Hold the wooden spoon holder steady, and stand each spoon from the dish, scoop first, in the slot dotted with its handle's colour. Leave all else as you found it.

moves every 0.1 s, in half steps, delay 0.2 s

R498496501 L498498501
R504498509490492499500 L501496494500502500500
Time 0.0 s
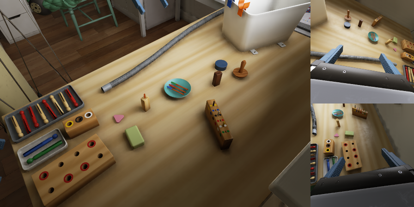C550 R422589294573565520551467420110e285598351 L495599453546559433424486436110e355611514

R513500523474480498500 L508494483500504500495
R522500536455466497500 L512492471501506497500
R531500547439454495500 L515492461501506497496
R538500554428446493500 L519490453501508497500
R538502557428444493500 L522490450502508499496
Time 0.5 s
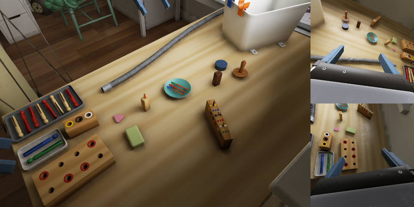C550 R426589299571569517563450441110e284596348 L497598448544559432422487439101e358610513

R538500557428444493500 L522490447502510499500
R540498557426444494500 L522488447501510497496
R540498557426442497500 L522488447501510497500e547484481
R540498557427442498500 L523488444501510497496e547482481
R540500557428440500500 L524488446501510497500
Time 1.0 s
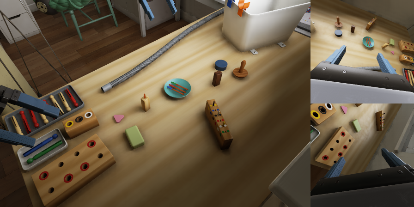C550 R437591313569572505570432521110e280587333 L504596434539559429417489445093e368607507

R539500558429440502500e540440401 L522490447501510497496
R539500558428440504500e555436399 L522488447502510499500
R538498557430442506500e572434402 L522488447502508499496
R539498558431440508500e587432404 L522488447502508496500
R539500558431440512500e603432410 L521490448502510496496
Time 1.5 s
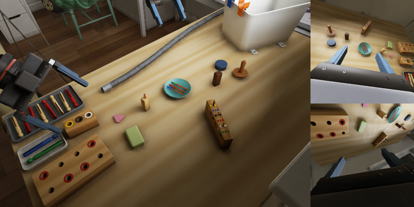C550 R448592328568573493538473588110e287572309 L511594418533560427412491453081e379602501

R538498557432442514500 L522488450501510497500
R538498554433444515500 L522488450501510497500
R535500553435446517500e603486477 L520490451502510499496
R535498553433444518500e596512503 L521486448501510497500
R538498557434444520500e590530519 L521486448501508497496
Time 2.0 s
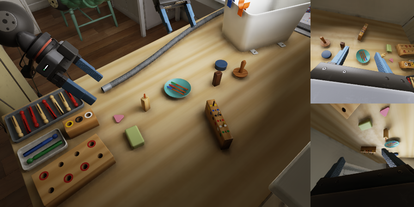C550 R459593343566573481485537592110e313556288 L517593404528560425408494461073e390596494

R540498557432442521500e592530523 L521488448501508497500
R540498560433440525477e601516519 L522488447501510497496e557460481
R540498560432440528500 L521488445502510499500e568456501
R540498557433442530460 L524488450502510499496e565452493
R539500555435444532462 L522488450501510497500e552452473
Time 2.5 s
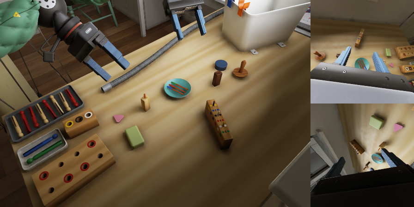C550 R470593357564571471437570534110e338560291 L524590389522560423405496470065e401588488

R538498557434444534461 L521486445501510497496e548450461
R537498555435444536500 L521488448501508497500e549448462
R539498558435444536478 L521488448501508497497e553444472
R539498555435446536500 L518488455501508497500e554442476
R534498552443452533489 L516490463501508497500e549444480
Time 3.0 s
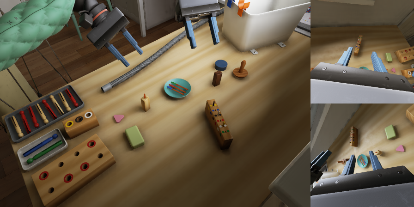C550 R481594372560569459421544457031e366559296 L531589374516561422402498478054e413577483

R528496542453460527500 L512490468502506499500
R516496528469474518500 L509490477502504499500
R504496514
R499496506498498501500 L497492499499500498497
L497496502500500500497
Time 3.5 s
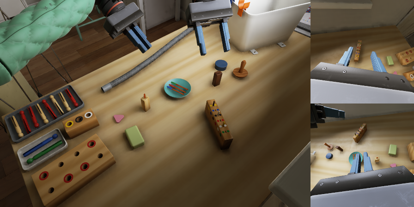C550 R489594382560564452437500422010e386555304 L535587365513562422401500484054e422567479

R498496501500500500500 L498496504500500500500
R498498501
hold
hold
hold
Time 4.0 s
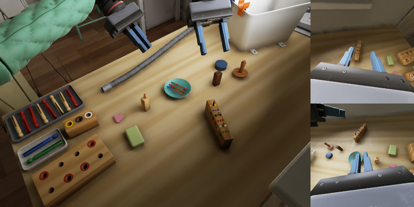C550 R489594382560564452438500422010e386555304 L535587365513562422401500484051e422567479

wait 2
R498494504 L497492502
R496492505 L495492503
hold
R497496502
hold
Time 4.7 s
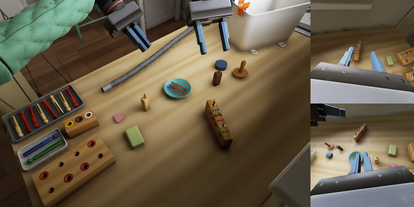C550 R489594382560564452438500422010e386555304 L534587365513562422401500484051e422567479

hold
L497494502e518482502
Le534474526
Le547466541
Le552460545
Le551456541
Le552450538
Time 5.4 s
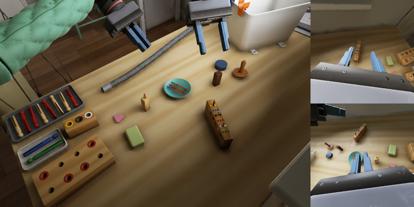C550 R489594382560564452438500422010e386555304 L534587365513562422401500484051e427565486

Le548448533
L499494503e545446525
Le544444519
L498494504e542440516
Le538438511
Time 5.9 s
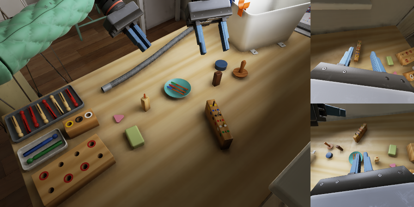C550 R489594382560564452438500422010e386555304 L534587365513562422401500483051e439555499

L498494504e538438506
Le532442498
Le530440494
R498496501 Le527442489
Le523444484
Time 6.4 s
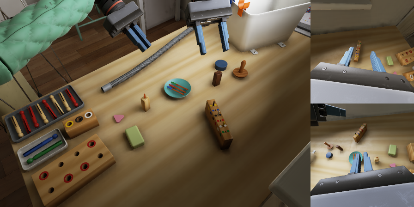C550 R489594382560564452438500422010e386556304 L534587365513562422401500483051e449539508

Le521446481
Le516450477
Le511464476
hold
hold
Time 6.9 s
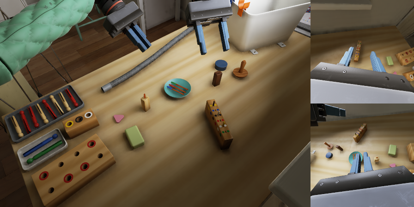C550 R489594382560564452438500422010e386555304 L534587365513561422401500483051e457522510

hold
hold
L497496502
R497502502 L497502502
R497514502e503520505 L497512502e494530477
R498530501e503536505 L497526502e496544479
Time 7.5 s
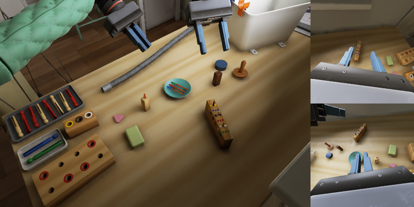C550 R489594382560564452438500422010e386556304 L534587365513562422401500484051e458519510

R499540503e503546505 L497540502e493558478
R499548503e502546506 L498548501e491566475
R498550501e502546506 L497548502e489566476
R498538501e502542503 L497536502e493556478
R497532502e504540502 L498532504e494552480
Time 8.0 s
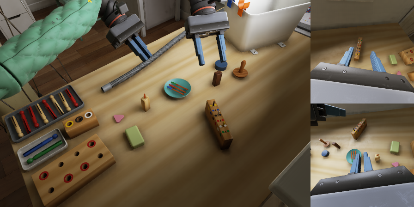C550 R489605382560565452438500422010e386564304 L534598365513562422401500484051e458528509

R497534502e505542504 L497534502e493554478
R498538501e505542504 L497536502e493556478
R499538503e503544505 L497536502e493558478
R499536503e503542505 L498534501e493556478
R497534502e504540502 L498532501e494552480
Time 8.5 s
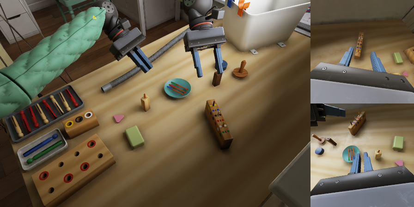C550 R488616382560564452437500422010e386575304 L534609365513562422401500484051e457539509

R497536502e504544502 L497534502e494554480
R498538501e502546503 L497538502e494558480
R498536501e505544504 L497534502e494556480
R498528501e506540501 L497526502e496550483
R499516503e507528503 L497512502e496536483
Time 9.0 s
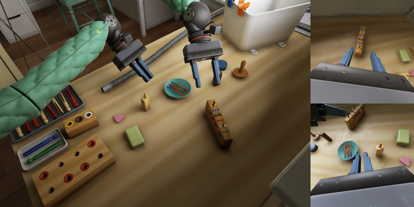C550 R488627382560564452438500422010e386586304 L534620365513562422401500484051e457550509

L498500501e494522480
Le493514478
hold
R497498502
hold
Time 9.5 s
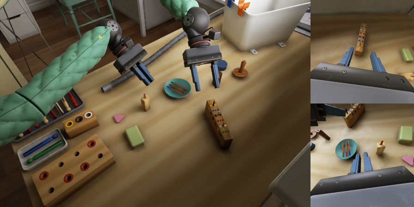C550 R489630382560564452438500422010e386591304 L534623365513562422401500484051e458554509

R508500504 L499502503
R524504511500498500500 L501512502
R542510520 L503524498
R557516527499498498500 L507532493
R564520524499498498500 L507534488499500498494
R555522507500498500500 L506526484
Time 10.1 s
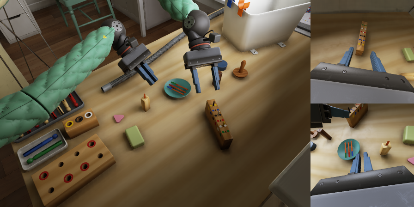C550 R493631384560565453438500421010e389593307 L535626365513562422401500484051e457557507

R539522498500498500500 L501520480500500500495
R520518494 L500512478
R508512497 L500510486502500499490
R503510498 L498502494
R503508498 L498496501
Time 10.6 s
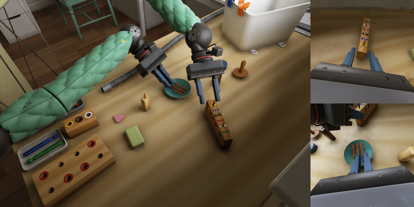C550 R506638386561564453439500421010e395595313 L537634360512561422401499484040e453564498

hold
R499498503
L497494502499500498469
hold
hold
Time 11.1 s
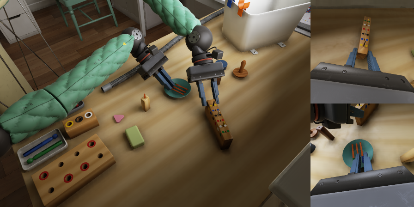C550 R507640386561564453439500421010e395595314 L537635359512562422401500484030e453564496

R498498501500500500490
hold
hold
hold
hold
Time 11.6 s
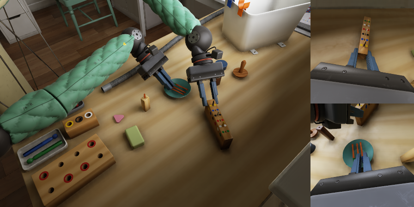C550 R507640386561564453439500421005e395595314 L537635359513561422401500484025e453564496

hold
hold
R496482498502502499509
R493464490508506494500
R483454468531520484500
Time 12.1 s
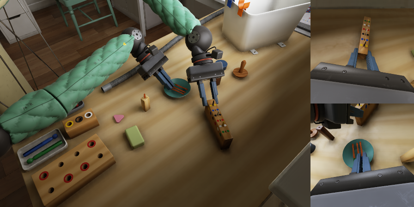C550 R507640386561564453439500421005e395595314 L537635359513561422401500484025e453564496

R477452443551536476500
R487452434565548471500 L497494499
R504452437572554471500
R519456449572556474500 L497494502
R528456452573558476500
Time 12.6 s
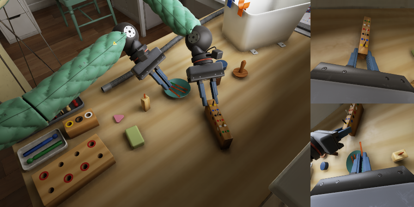C550 R504629375561569462425535444006e383595305 L537635359513562422401500484025e453564496

R535458455574558477500 L498494504
R538458456574560477500
R543462457573562480500
R549466458574562485500
R555470463573560490500 L498494501
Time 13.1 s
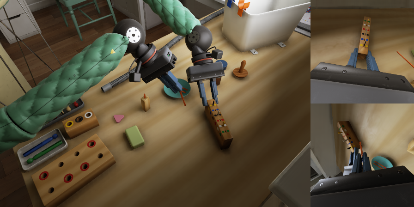C550 R512619362561577480427564523006e374603307 L537635359513562422401500484025e453564496

R563472465574562492500
R567476467572562496500e553546597
R565480471567558496500 L497494502
R552492484552544499500
R537506494535530498500
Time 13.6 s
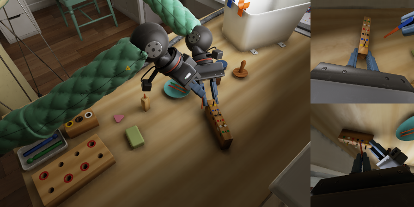C550 R528612351562579499466528590006e380616326 L537635359513562422401500484025e453564496

R522516504516516499500
R509522511504506499500
R501512509
hold
R499496503
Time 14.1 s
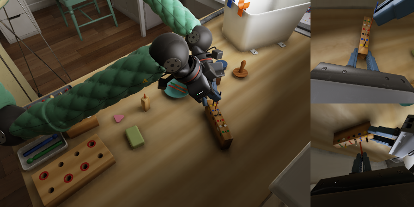C550 R537615349563578506490500600006e386620339 L537635359513562422401500484025e453564496

hold
hold
hold
hold
R497498502501500497500
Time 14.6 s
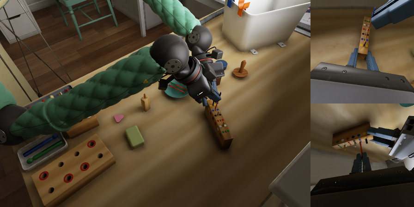C550 R538616350563578506490500600006e386620339 L537635359513562422401500484025e453564496

R497500502501500490500
R498504504501500487500
R498504504
R498508504
R497508502
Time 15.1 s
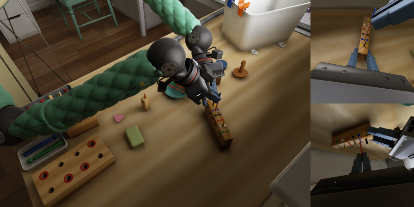C550 R538616350567574506490500600006e383622339 L537635359513562422401500484025e453564496

R497508502
R497508502
R498496501500500500500 L497496502500500500500
R498494504500500500509
hold
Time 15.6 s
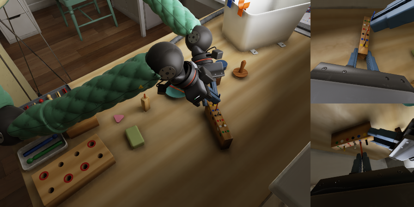C550 R538618350568573506490500600006e382623340 L537635359513562422401500484025e452564496

L496496501
R499498503
hold
R498496504
hold
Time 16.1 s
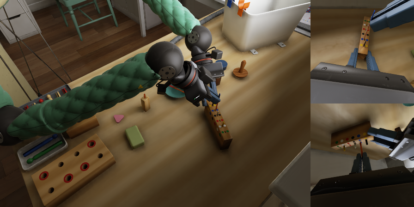C550 R537617350568573506490500600006e382623340 L537635359513562422401500484025e452564496

R498494504
R496494505498498501500
R496496505497498502500
R496500505
R498502504
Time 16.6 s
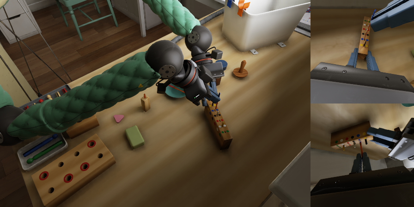C550 R537617350567574506490501599006e383622339 L537635359512562422401500484025e452564496

R497504502 L498496504
R497506502
R497508502
R496510505
hold
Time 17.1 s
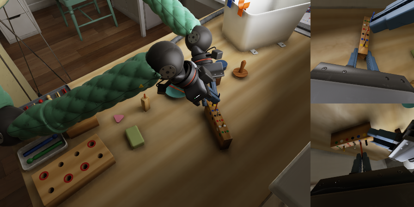C550 R537618350567574506489502599006e382622339 L537635359512562422401500484025e452564496

R498504504 L499496503
hold
L498496501
hold
R498506504
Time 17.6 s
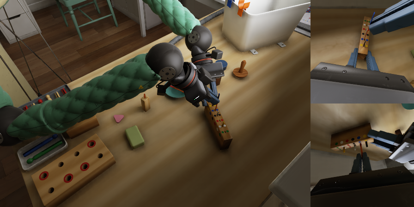C550 R537619350567574506489502599006e382623339 L537635359512562422401500484025e452565496

R498514504
R497522502499500510500
R495526503498500523500
R497524502497500528500
R497526502497500528500
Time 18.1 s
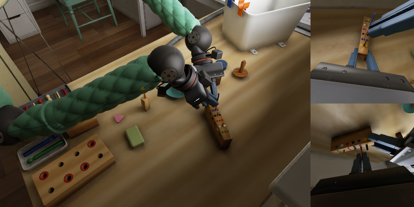C550 R537622350564577506489502599006e382623340 L537635359512562422401500484025e452565495

R497522502498500526509 L498496504
R497516502498500523500
R497508502498500516509
R497504502499500510510 L497496502
R498498504499500506506
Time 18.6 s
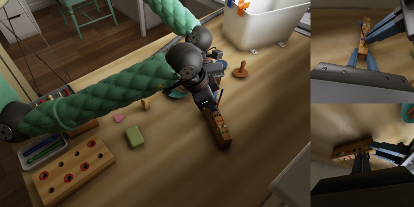C550 R537629350545589504489501599004e391618339 L537635359512562422401500484025e453564496

hold
R498498501
hold
L497496502
hold
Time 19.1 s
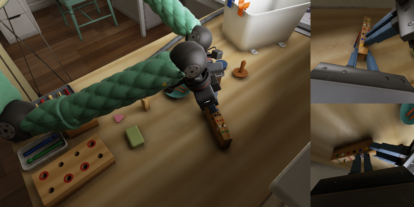C550 R537629350542591504489501599010e393617340 L537635359512562422401500484025e453564496

hold
hold
R487484502
R475470502497498499500
R457462507484482498500
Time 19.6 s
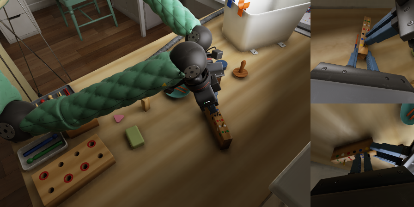C550 R536629350542591504489501599010e393617340 L537635359512562422401500484025e453564496

R445464518468462499500
R440474528455446501500
R440484535445434501500
R443490538444430499500
R444492542443428502500
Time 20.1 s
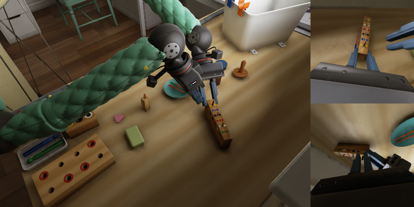C550 R524622355543590493460526588010e386614329 L537635359512562422401500484025e453564496

R445494547440428504500
R449494550440430507500
R455498559437432511500
R459504565440434514500
R463508575437436518500
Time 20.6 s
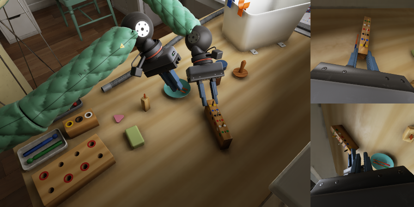C550 R510621366551582475420556522010e380603311 L537635359512562422401500484025e453564496

R467510580437438520500
R471512582435440522500
R473514585435442522500
R480518578443450519500
R490520564452460515500
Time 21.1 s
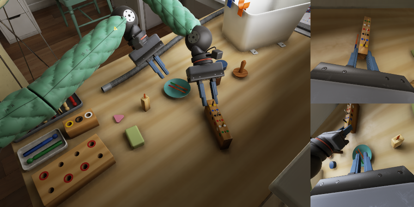C550 R501624386557572460422530445010e391594309 L537635359512562422401500484025e453564496

R501524545469472511500
R510522529483484507500 L496496501
R506514513492494503500
hold
R497496502500500500500
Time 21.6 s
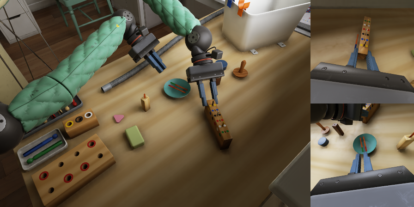C550 R501631399561564454440500420010e402592317 L537635359513562422401500484025e453564496

R498496501
L497496502
R499496503
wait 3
Re513486498
Re526464492
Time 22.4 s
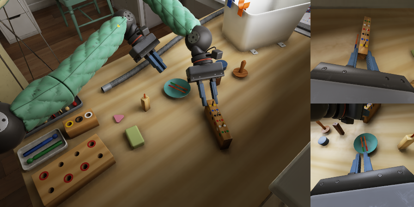C550 R501631400561564454440500420010e402592317 L537635359512562422401500484025e453564496

Re532454491
Re535452491
R498498501e533452492
Re533452495
Re534450497
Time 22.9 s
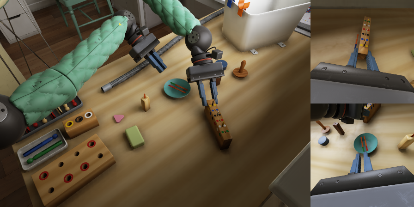C550 R501631400562564454440500420010e408583315 L537635359512562422401500484025e453564496

Re532452498
Re533450499
Re533452502
Re531452503
Re525462505
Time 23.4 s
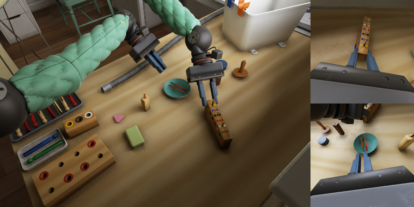C550 R501631400562564454440500420010e416570313 L537635359512562422401500484025e452564496

hold
hold
hold
R507502493
R518512483
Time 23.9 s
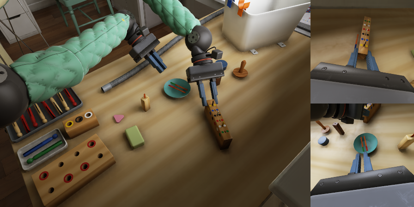C550 R501631399561564454440500420010e421562313 L537635359512562422401500484025e453564496

R530520473
R535524470501498502500
R533522473
R521516481
R512510489
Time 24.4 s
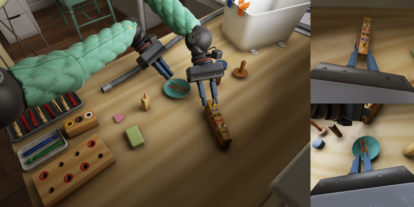C550 R508636393561565454440500420010e420562312 L537635359512562422401500484025e453564496

R507508496
R503508498
R502508499
R500504500
hold
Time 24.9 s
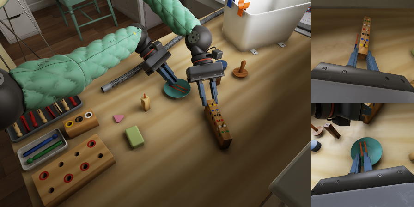C550 R511640391561565454440500420010e419563312 L537635359512562422401500484025e453564496

R498498501500500500490
hold
hold
hold
hold
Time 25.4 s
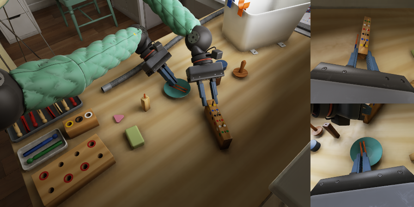C550 R511640391561565454440500420005e419563312 L537635359512562422401500484025e453564496

hold
R497482499502502499509
R494466492507506496500
R485454467529518486500
R475452440552532477500e429494430
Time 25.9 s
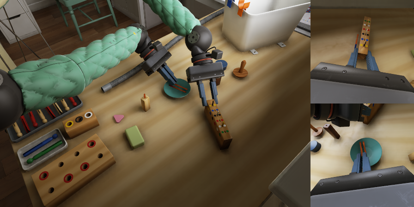C550 R511638390561565454439501421005e419563312 L537635359512562422401500484025e453564496

R484452422564544474500e419490425
R501452415573552476500e420492433 L497496499
R521454419575556476500e427494445
R531458420577556478500e435492452 L498496504
R533458420576556481500
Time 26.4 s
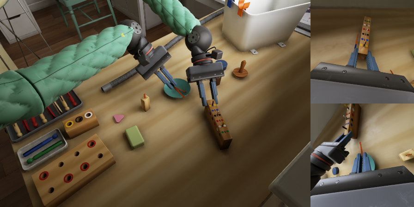C550 R509626372561573469422548461005e402559294 L537635359512562422401500484025e453564496

R534458422575554483500
R541458420577556485500
R548464420576558488500
R558470421575560493500
R564474423575560501500
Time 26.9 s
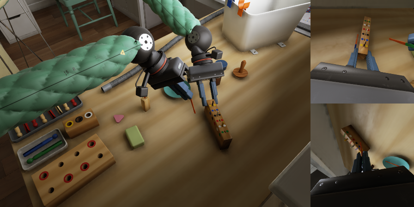C550 R519616351562578491432559543005e385557283 L537635359512562422401500484025e453564497

R567476427572556503500e515512512
R560482436567550503500
R549494455552540502500
R535508477533526502500 L498496501
R519516497514512500500
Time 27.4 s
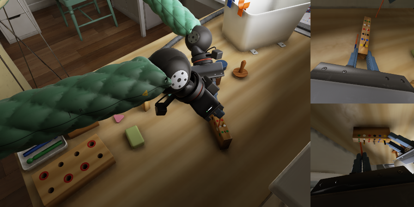C550 R536611331561578511469510595005e383558282 L537635359512562422401500484025e453564497

R510520508504504499500
R502512511
R498502504 L497496502
hold
hold
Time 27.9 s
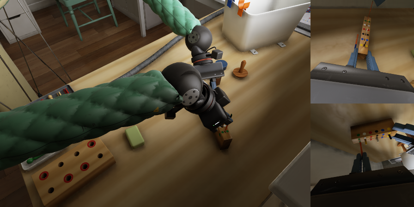C550 R541616330562577514478500597005e385562285 L537635359512562422401500484025e453564497

hold
hold
hold
hold
R497498502501500497500
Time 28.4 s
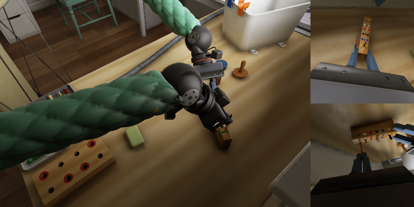C550 R541616330562577514477500597005e385562285 L537635359512562422401500484025e453564497

R496502501
R496504501501500497500
R498504501
R499504503
R499502503
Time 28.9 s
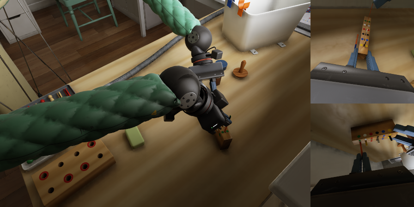C550 R540617330563576515477500597005e384563285 L537635359512562422401500484025e453564497

R498502501
R498502501
hold
hold
R497496502
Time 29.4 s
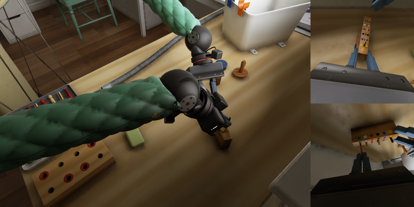C550 R540619330563576515477500597005e384563286 L537635359512562422401500484025e453564497

hold
R498500501
R498506501
R497512502499500506500
R497518502496500515500
R497520502496500522500
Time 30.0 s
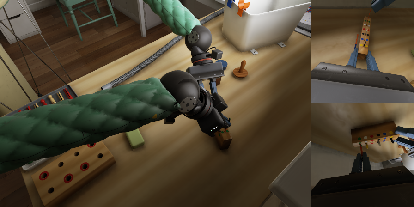C550 R540620330563576515477500597005e384564286 L537635359512562422401500484025e453565497

R498522504495500525500
R497522502494500523500
R497516502493500519500
R497512502496500515500
R497506499498502511500
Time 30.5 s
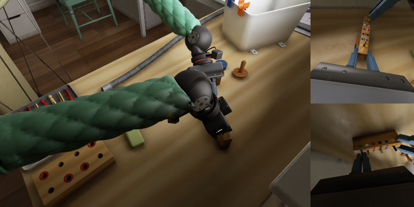C550 R540627330549587512477500597005e391564290 L537635359512562422401500484025e453564497

R497502502499500506510
R497498502498500501504
hold
hold
hold
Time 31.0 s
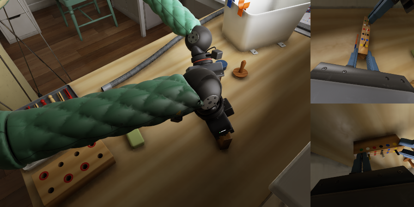C550 R540629330541591509478500597006e395564292 L537635359512562422401500484025e453564497

hold
R499496503
hold
hold
hold
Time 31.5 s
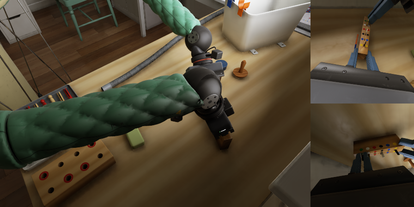C550 R540629330541591509478500597009e395565292 L537635359512562422401500484025e453564497

R486484497
R473470499497496499500
R455462511484482498500e486478483
R440464528469464497500
R432474545455446497500
R431486558443434497500
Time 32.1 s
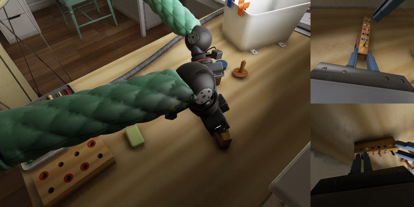C550 R535625331541591507473505596009e391561288 L537635359512562422401500484025e453564497

R432490564437430496500
R433492566437430496500
R437496571440430499500
R439498579437430503500
R448502585438436508500e540500521
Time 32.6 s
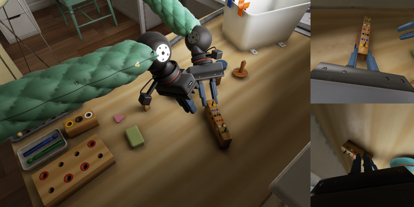C550 R517621345547587487428547552009e386555283 L537635359512562422401500484025e452564496

R451506593437438511500
R459508597440444514500
R464512601439448517500
R465514603437448518500
R469512598439450517500
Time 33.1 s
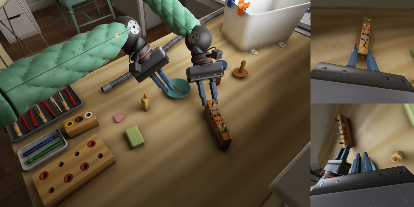C550 R503623368555578469416548473009e396555289 L537635359512562422401500484025e452565496

R477516588445456515500e576510567
R485520575456464513500e569504564
R498522554469476511500e552508552
R508522533481486508500
R506514513
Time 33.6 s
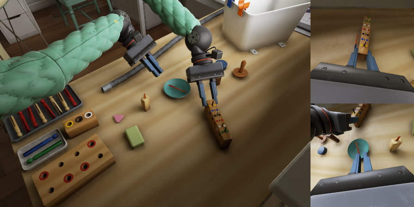C550 R497628392561566456435509424009e415558305 L537635359512562422401500484025e452565496

R501504504
R498498501500500500500
hold
R499496503
hold
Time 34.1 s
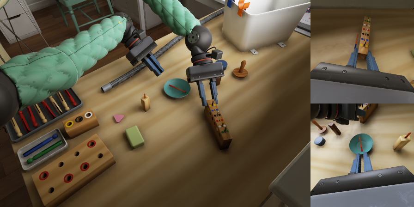C550 R498631396561564454440500420009e419559310 L537635359512562422401500484025e453565496

hold
hold
R512508492
R527518482
R540526473
R543528474499498498500
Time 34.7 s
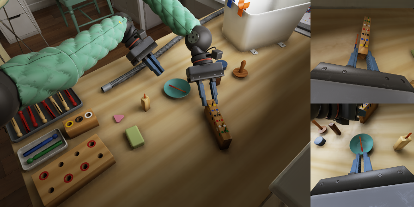C550 R499632395561564454440500420009e419559310 L537635359512562422401500484025e452565496

R530522480
R515516490
R507512496
R503510498
hold
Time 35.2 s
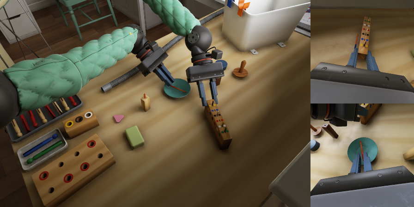C550 R508639389562564454440500420009e419561310 L537635359512562422401500484025e453564496

hold
R499496503500500500491
hold
hold
R497498502
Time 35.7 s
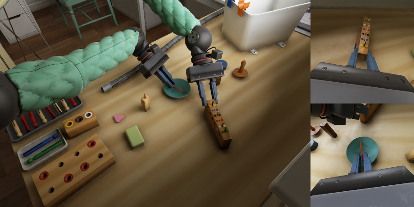C550 R509641389562564454440500420009e419561310 L537635359512562422401500484025e453564496

hold
hold
R496482498502502499509
R493464490509506496500
R484452465531520484500
R476450439553534475500e429490430
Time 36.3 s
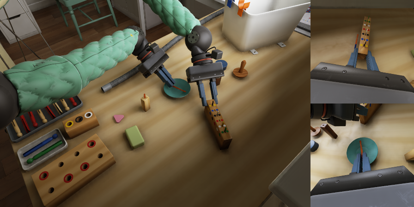C550 R508639389562564454440501420005e418561310 L537635359512562422401500484025e453564496

R486452428565546471500e421490428
R504448427573552473500 L498496501
R521452433575554476500
R529452435575554476500
R534452439575554479500 L498496504
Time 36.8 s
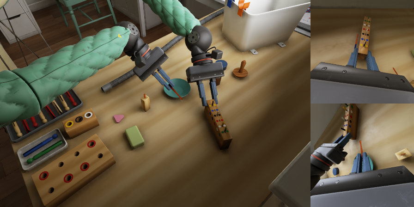C550 R507626372562572468422550463005e401558293 L537635359512562422401500484025e452565496

R536452438578556480500e451494470
R543456438577558482500e461496478
R548462439575558486500e472504487
R558466440577560492500e485510496
R563472443576558495500
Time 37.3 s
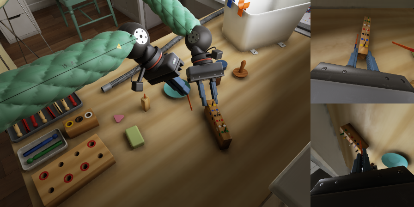C550 R517615355564576488435561545005e386556283 L537635359512562422401500484025e452565496

R567476446575556498500
R563482453568550501500 L498496501
R552492466553540501500
R533506485533526499500
R520518501519514499500
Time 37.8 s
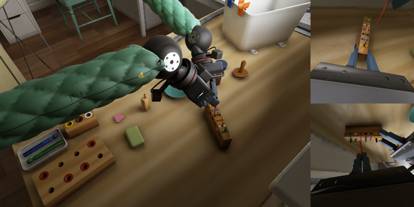C550 R535610340564576508475511596005e384559283 L537635359512562422401500484025e452565497

R509522511
R501514509
hold
hold
hold
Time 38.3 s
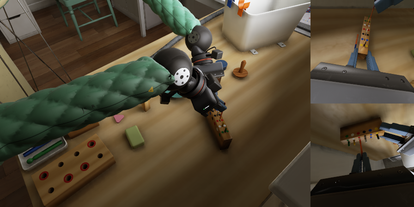C550 R539614340565575511483500599005e386564286 L537635359512562422401500484025e453565497

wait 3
R499498503
R499502503497500499500
R499506503
R499506503
R498506501
R497504502
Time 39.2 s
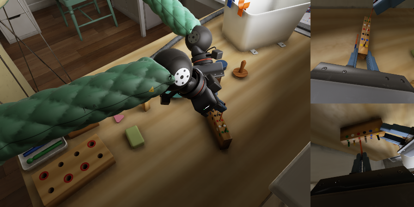C550 R539615340565575510483501599005e386564287 L537635359512562422401500484025e452565496

R497496502 L495496503
hold
hold
hold
hold
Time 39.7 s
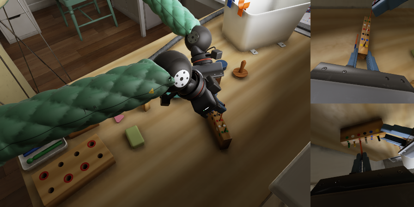C550 R539616340565575510483501599005e386564287 L537635359513562422401500484025e453565497

hold
hold
R498494501
R498492501
R497492502
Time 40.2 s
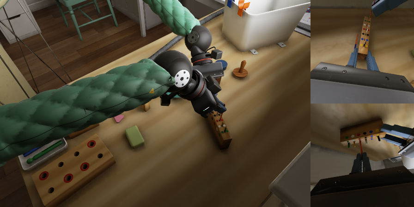C550 R539616340565575510483501599005e386564287 L537635359513562422401500484025e453565497

R495494503499500503500
R497498502
R498502501
R497506502
R497506502
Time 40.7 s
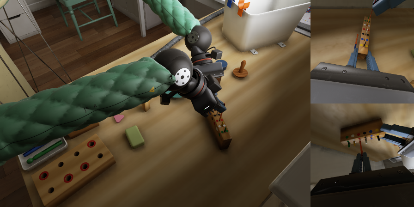C550 R539616340564576510483501599005e386564287 L537635359513562422401500484025e453565497

R498504501
R498504501
hold
hold
hold
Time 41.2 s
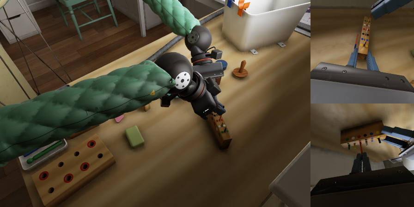C550 R539618340564576510483501599005e386565287 L537635359512562422401500484025e453565497

R498502501
R498510501
R497518502499500510500
R497524502496500519500
R497524502495500525500
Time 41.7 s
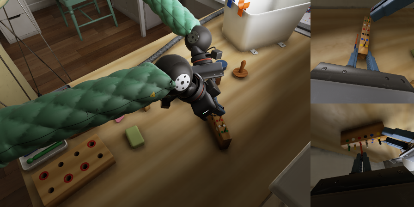C550 R539620340564576510483501599005e386566288 L537635359512562422401500484025e453565497

R497524502495500525500
R497520502497500521500
R497516502497502517500
R497510502497500514509
R498504501498500508510
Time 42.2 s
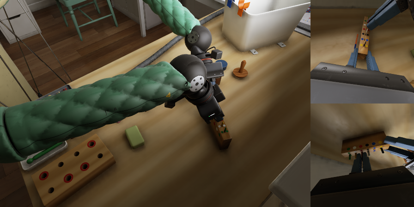C550 R539627340548587508483500599006e393566292 L537635359512562422401500484025e453565497

R498498501499500503504
hold
hold
hold
hold
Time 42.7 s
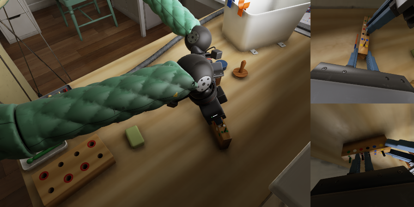C550 R538629340542590507483501599009e396566294 L537635359512562422401500484025e453565497

R491480501
R487462502498498501500
R491452501492480506500
R499456506485460510500
R512470511477442513500
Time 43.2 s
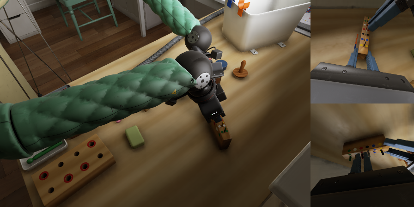C550 R537626340542591507482501598009e395565293 L537635359512562422401500484025e453565497

R519486514474430515500e567482539
R524490515473424518500e573482548
R523490513473424518500e572482551
R523494516476420518500e571484556
R520498516481422518503e568488558
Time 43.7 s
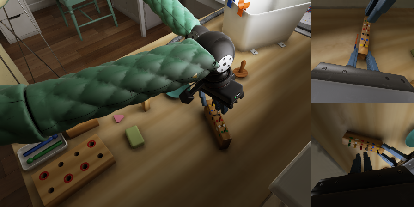C550 R541620342527596507434513574009e406558297 L537635359512562422401500484025e453565497

R518504517485420517500e568492563
R517506518488422518505e568494565
R514516514489434517500
R511526512492450513500
R504532507496470508500
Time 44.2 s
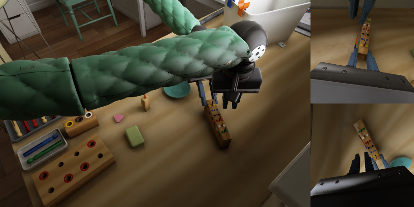C550 R547621346507600503401506508014e421553309 L537635359512562422401500484025e453564497

R499532503
R497520499
hold
hold
R498494504
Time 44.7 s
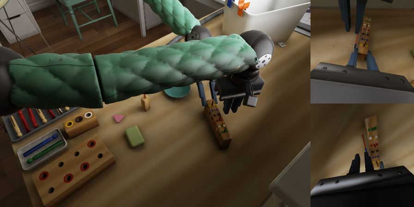C550 R548629347499600500401499484014e426555316 L537635359512562422401500484025e453564497

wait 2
R498496501
hold
R498498501
R498510501
R498524501
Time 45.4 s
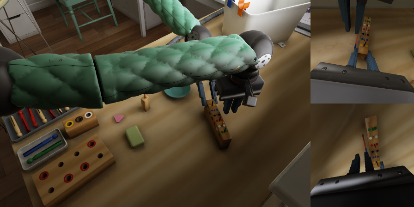C550 R548629347500600500401500484014e426555316 L537635359512562422401500484025e453564497

R498538501
R498546501499500498500
R497546502
R497534499
R497522499
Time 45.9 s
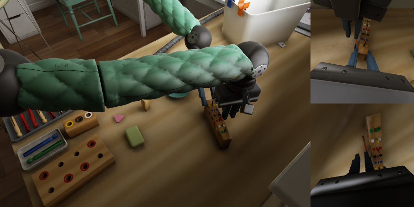C550 R549637347500600500401500484014e426559318 L537635359512562422401500484025e453564497

R497516502
R497508502
hold
hold
hold
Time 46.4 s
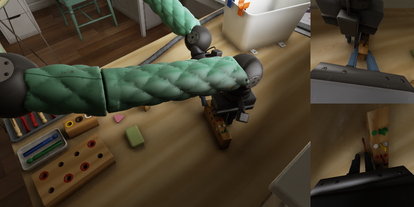C550 R548645347500600500401500484014e426562320 L537635359512562422401500484025e453564497

hold
hold
R501494502
hold
hold
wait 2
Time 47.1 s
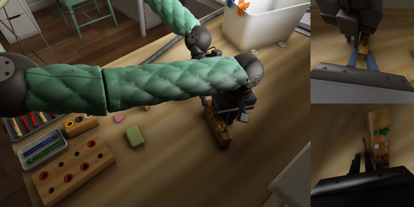C550 R549644347500600500401500484014e427562320 L537635359512562422401500484025e453564497

R497498502
R497500502
R498500501
R498500501
hold
R499498503
R499500503
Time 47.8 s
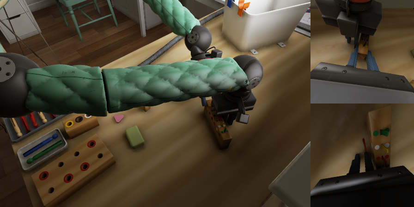C550 R549645347500600500401500484014e426562320 L537635359512562422401500484025e453564497

R502500503
R508500504
R511500505
R512500504
R511498502
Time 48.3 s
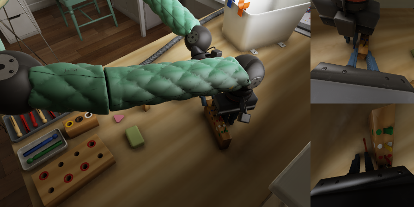C550 R550645347500600500401500484015e428563321 L537635359512562422401500484025e453565497

R511498502
R509500503
R508498504
R504498502
hold
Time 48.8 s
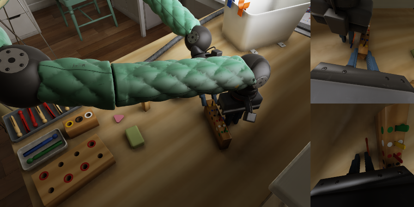C550 R553645348500600500401500484015e430562325 L537635359512562422401500484025e453565497

hold
hold
R497490502
R494482502502502499500
R484484501502506499500
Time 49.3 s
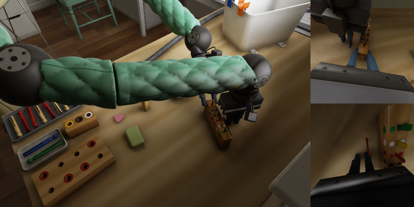C550 R554645348500600500401500484014e431562326 L537635359512562422401500484025e453565497

R473490499499508498500
R475498502500506500500
R484502501500504500500
hold
R497498502
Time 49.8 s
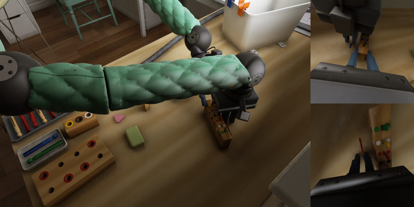C550 R550644348500600500401500489014e427562321 L537635359512562422401500484025e453564497

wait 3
R498496501
R498498501
hold
R497498502
R497500502
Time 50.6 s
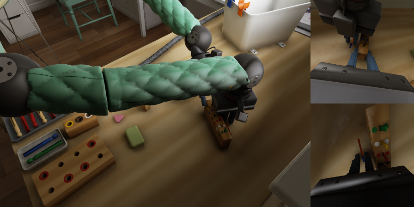C550 R549645348501600500401501489014e427563321 L537635359512562422401500484025e453564497

hold
R498498501
R498498501
R499500503
hold
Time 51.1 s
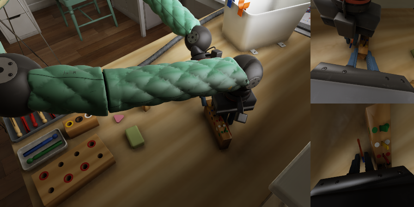C550 R549646348501600500401501489014e427563321 L537635359512562422401500484025e453564497

R497496502 L495496503
hold
hold
hold
hold
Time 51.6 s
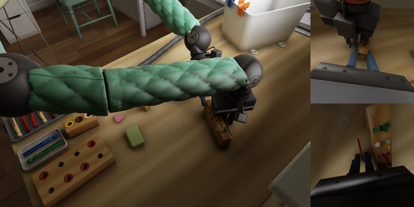C550 R549646348500600500401500489014e427563321 L536635359513562422401500484025e453564497

hold
R499498503
R499498503502500499497
hold
hold
R498498501500502500497
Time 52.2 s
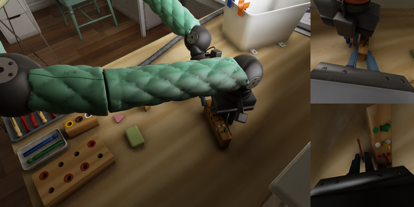C550 R549646348500600500401500489013e427563321 L536635359513562422401500484025e453564498

hold
R498498501500500500497
hold
hold
hold
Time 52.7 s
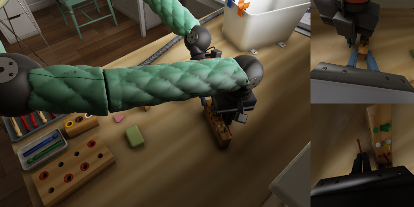C550 R549646348500600500401500490005e427563321 L536635359512562422401500484025e453564497

hold
R498498501499500498509
hold
hold
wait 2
R498498501500500500509
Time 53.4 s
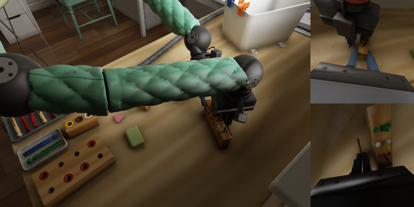C550 R549646348501600500401501490006e427563321 L536635359512562422401500484025e453564497

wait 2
R498494501 L497496502500500500511
R498490501 L497496502500500500523
R498478501
R498464501 L498492504
R499446503 L496480512
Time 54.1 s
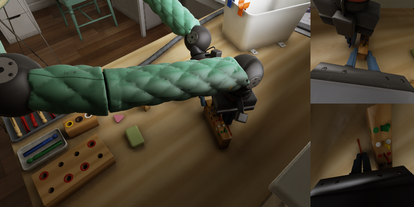C550 R549645348501600500401501490006e427563321 L536635359512562422401500484039e453564498

R498430504 L494470528
R498422504 L497456545
R497424502 L504446557
R489426502500494500500 L522444565
R473434503500488500500e498478487 L535448568500500500503e505490526
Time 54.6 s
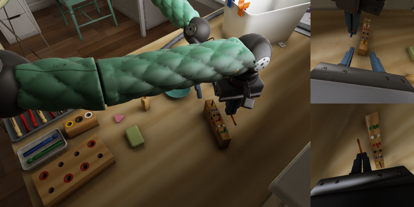C550 R550630348501600500401501490006e426558317 L536629366513562422401500484048e455562506

R443460502501478502500e476488468 L540454567e505492518
R421484507501468502500e461500459 L539454563500500500504e503494512
R411504521501462502500 L532460551e499500503
R416510539500458500500 L525470541e498504494
R433518559500458500500 L510486522e498510482
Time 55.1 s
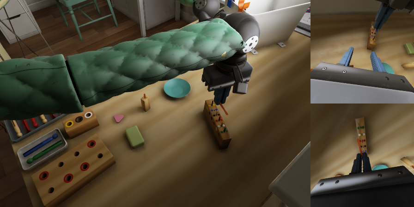C550 R537619349501600500404501471006e419553306 L546617382513562422401500484052e458555519

R445520573501460502500
R452524583501462502500 L499496503
R454522583501462502500
R458520581500462500500
R458520581500462500500
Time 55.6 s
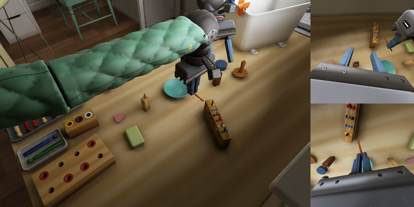C550 R521625366501600500421501438006e412556301 L549615386512562422401500484052e458554522

R457522577500464500500
R461524572500468500500
R472528552500476500500e518518527 L498496501
R486532526500488500500e514516522
R493536512
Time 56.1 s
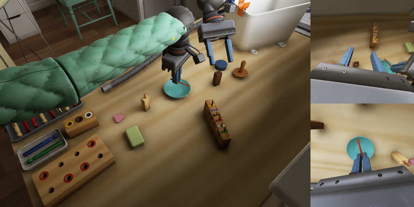C550 R511632386500600500445501416006e413561305 L549615386512562422401500484052e458554522

R496536505500498500497
R498524501
L497494502
hold
hold
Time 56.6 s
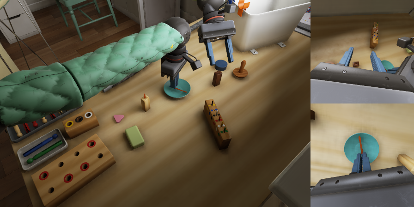C550 R510640388500600500449500414005e414564307 L549615386512562422401500484052e458554522

R498484501497500495509 L487498494
R500472500492502488500 L477498484
R493468504484504477500 L468498473
R485472510476504468500 L462498465
R480480513473504463500 L460500464
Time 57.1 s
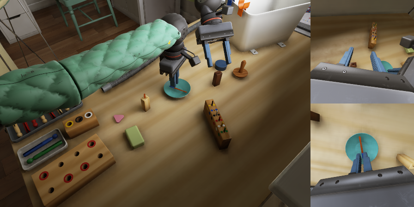C550 R510637388506600496448500415008e414563306 L546615384513562422401500484052e458554522

R478486517475504462500 L461500463
R477490520475504462500 L465504466
R476490518475506462500 L470510465e494516458
R474488519473506460500 L480518470e492522455
R474488519473504460500 L490524478e488530453
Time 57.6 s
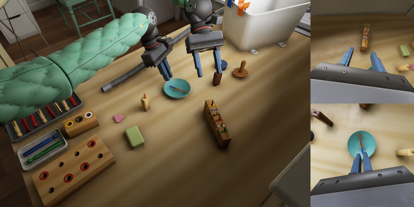C550 R505633391539588473444499417008e412563304 L536617374513562422401500484052e459553519

R478488517477504465500 L496522483e486532457
R483488514481504472500 L498516489e488530460
R488492511487502484500 L497510495e489526469
Le492518477
R497496499499500498500
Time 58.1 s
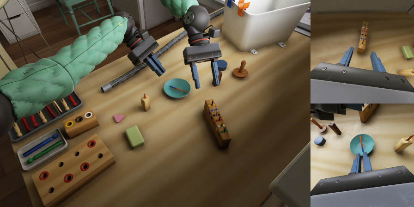C550 R499631396561565456441500419008e413568308 L535623368512562422401500484052e457556512

R497498499
hold
hold
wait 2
R508504494500500500504 L499506496
R518514488 L501516490
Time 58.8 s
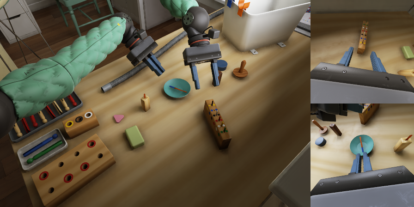C550 R499631395562564455441500419008e413568309 L535624368512562422401500484052e457557512

R529524478498498501500 L501526483497500499500
R534528475 L503530479497500499493
R533526478 L501528476
R522518486 L501518476500498500488
R512512492 L500514478
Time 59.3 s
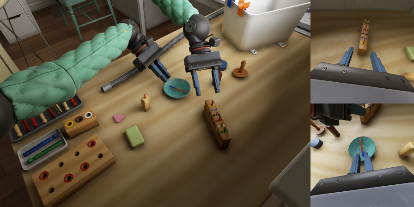C550 R505636391562564455441499419012e413568309 L536630364512561422401500484052e455563506

R505508497 L499510481502500499490
R502508499 L499504491
R502508499
hold
R501498502
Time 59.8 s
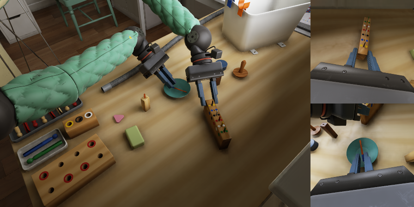C550 R509640388562564455442499419012e413569309 L536634359512561422401500484030e452566497

L498494504499500498470
hold
hold
hold
R498496501500500500488
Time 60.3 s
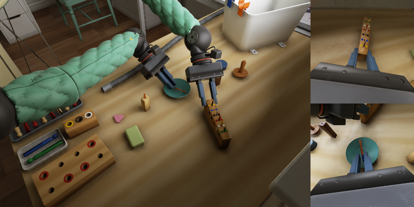C550 R509641388562564455441499419012e413570309 L536634359512561422401500484025e452566497

L497494502
hold
hold
hold
hold
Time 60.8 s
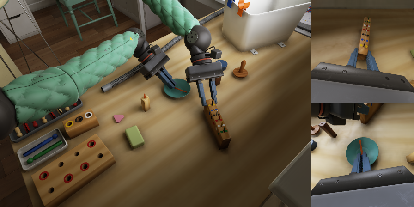C550 R509641388562564455441499419005e413570309 L536634359513561422401500484025e452566497

R496480498503500498509
R492464491508504494500
R483454468531520484500
R477452443553536475500e433492439
R485450431567546470500e422492434
R501448437574552470500e428498447 L497494499
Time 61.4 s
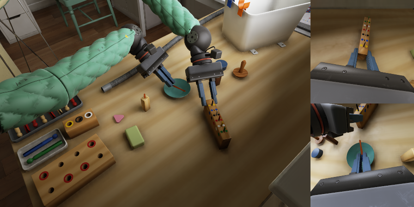C550 R507634383563566459434516426005e409568305 L536634359512561422401500484025e452566497

R517450446579554474500e439500459
R527452451577552475500e446500466 L499494503
R532452450578554477500e453502473
R532454455578554480500e460504479 L498494504
R539454455579554481500
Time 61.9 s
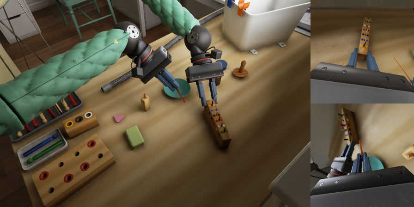C550 R510622367565573477424565493006e390566290 L537634359512561422401500484025e452566497

R545460456578556484500
R551468457580556490500
R555472461578554494500
R560476465577552497500
R559480470571548498500
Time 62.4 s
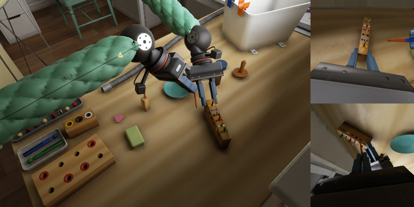C550 R523612355568573498452547574006e381568286 L536634359512561422401500484025e452566497

R549492480558540500500
R533506492538526499500
R521518503521514498500
R509520511
R502512511
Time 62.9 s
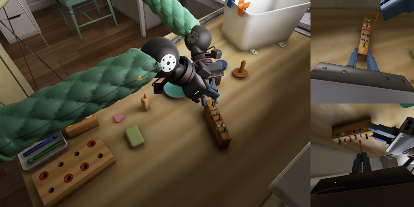C550 R536612349570571511483501599006e382576291 L537634359512561422401500484025e452566498

L497494502
hold
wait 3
R499496503
hold
hold
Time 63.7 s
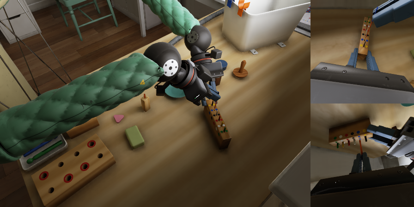C550 R537614350570570512484500599006e382579293 L537634359512561422401500484025e452566498

R497496502
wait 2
R498498501e512500507
R498504504497500502500
R498506504
R498504504
R498502501
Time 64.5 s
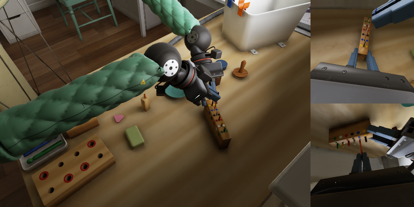C550 R537615350570571511484501599006e383578293 L536634359513561422401500484025e452566498

R498504501
R497504502
R498504504
hold
R498500501
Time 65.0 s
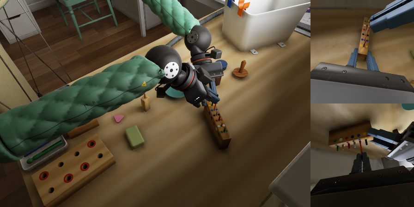C550 R537618350569571511484501599006e383579293 L536634359512561422401500484025e452566498

hold
R497496502
hold
R498500501
R498506501
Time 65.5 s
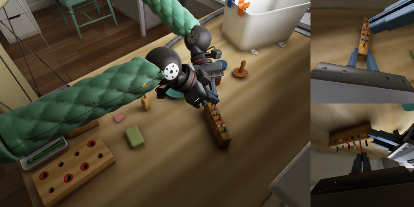C550 R537618350569571511484501599006e383580293 L536634359512561422401500484025e452566498

R497514502497500507500
R497520502496500519500
R497524502496500529500
R497526502495500532500
R497522502496500529500
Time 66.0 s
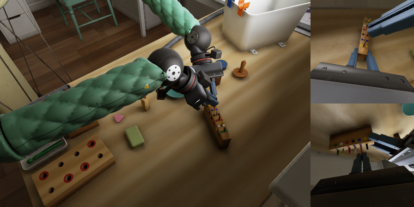C550 R537622350565576510484501599006e385580295 L536634359513561422401500484025e452566498

R495518503495500525500
R496512501496500519500
R496508501497500514500
R497502502500500507510
R497498502499500503504
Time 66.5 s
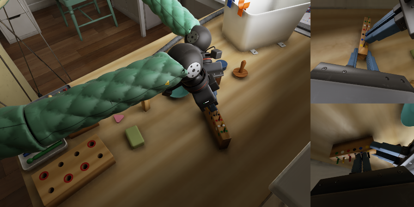C550 R536628350544589507483501599006e394578299 L536634359512561422401500484025e452566498

R498496501
hold
hold
hold
R498496501
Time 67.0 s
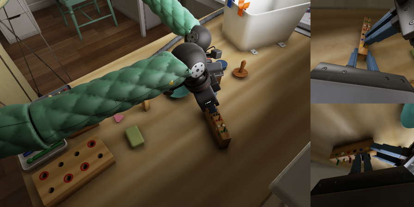C550 R536629350541591506483501599009e395578300 L536634359512561422401500484025e452566498

hold
hold
R488484501 L497494502500498500511
R476468497500500500510 L497494502500498500523
R462448489
R450434483500500500531
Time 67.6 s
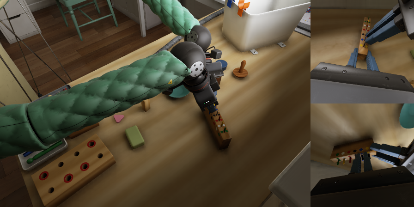C550 R535628350542591506483501599009e395578300 L536634359513561422401500484026e452566498

R446424473e470464462 L496484512e498500489
R450424468500500500520 L493470526e506488513
R460436472 L494450542e512482536
R470456484 L491438552e514476550
R486478493 L491426552e517466551
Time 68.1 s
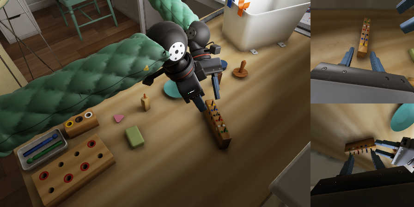C550 R523610343542591506483501599050e386569289 L536631362513561422401500483048e454563502

R494490499 L491420544e516462542
L493432533e511470527
R497496499 L494450523e503486515
L494472513e501502497
Le497512485
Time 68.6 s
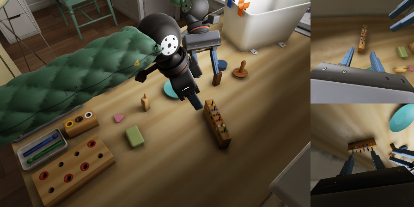C550 R520607342542591506483501599050e382565285 L534614373513561422401500483048e459551520

hold
R498496501
hold
L497494502
hold
hold
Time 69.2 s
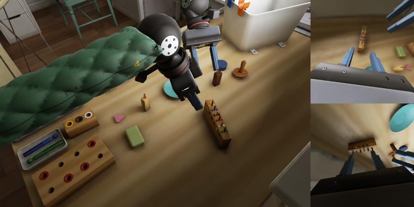C550 R520607342542591506483501599050e382566285 L534612374513561422401500483048e460549522

hold
hold
hold
hold
hold
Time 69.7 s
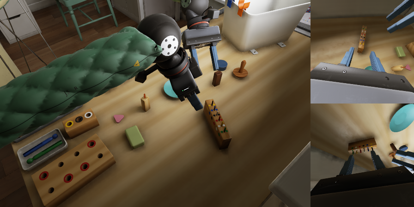C550 R520607341542591506483501599050e382565285 L534612374513561422401500483048e460549522

hold
hold
hold
hold
hold
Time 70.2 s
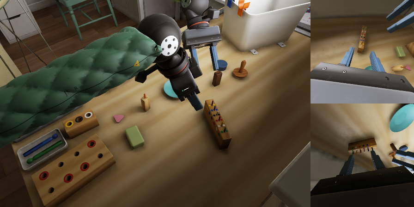C550 R520607341542591506483501599050e382566285 L534612374513561422401500483048e460549522

done
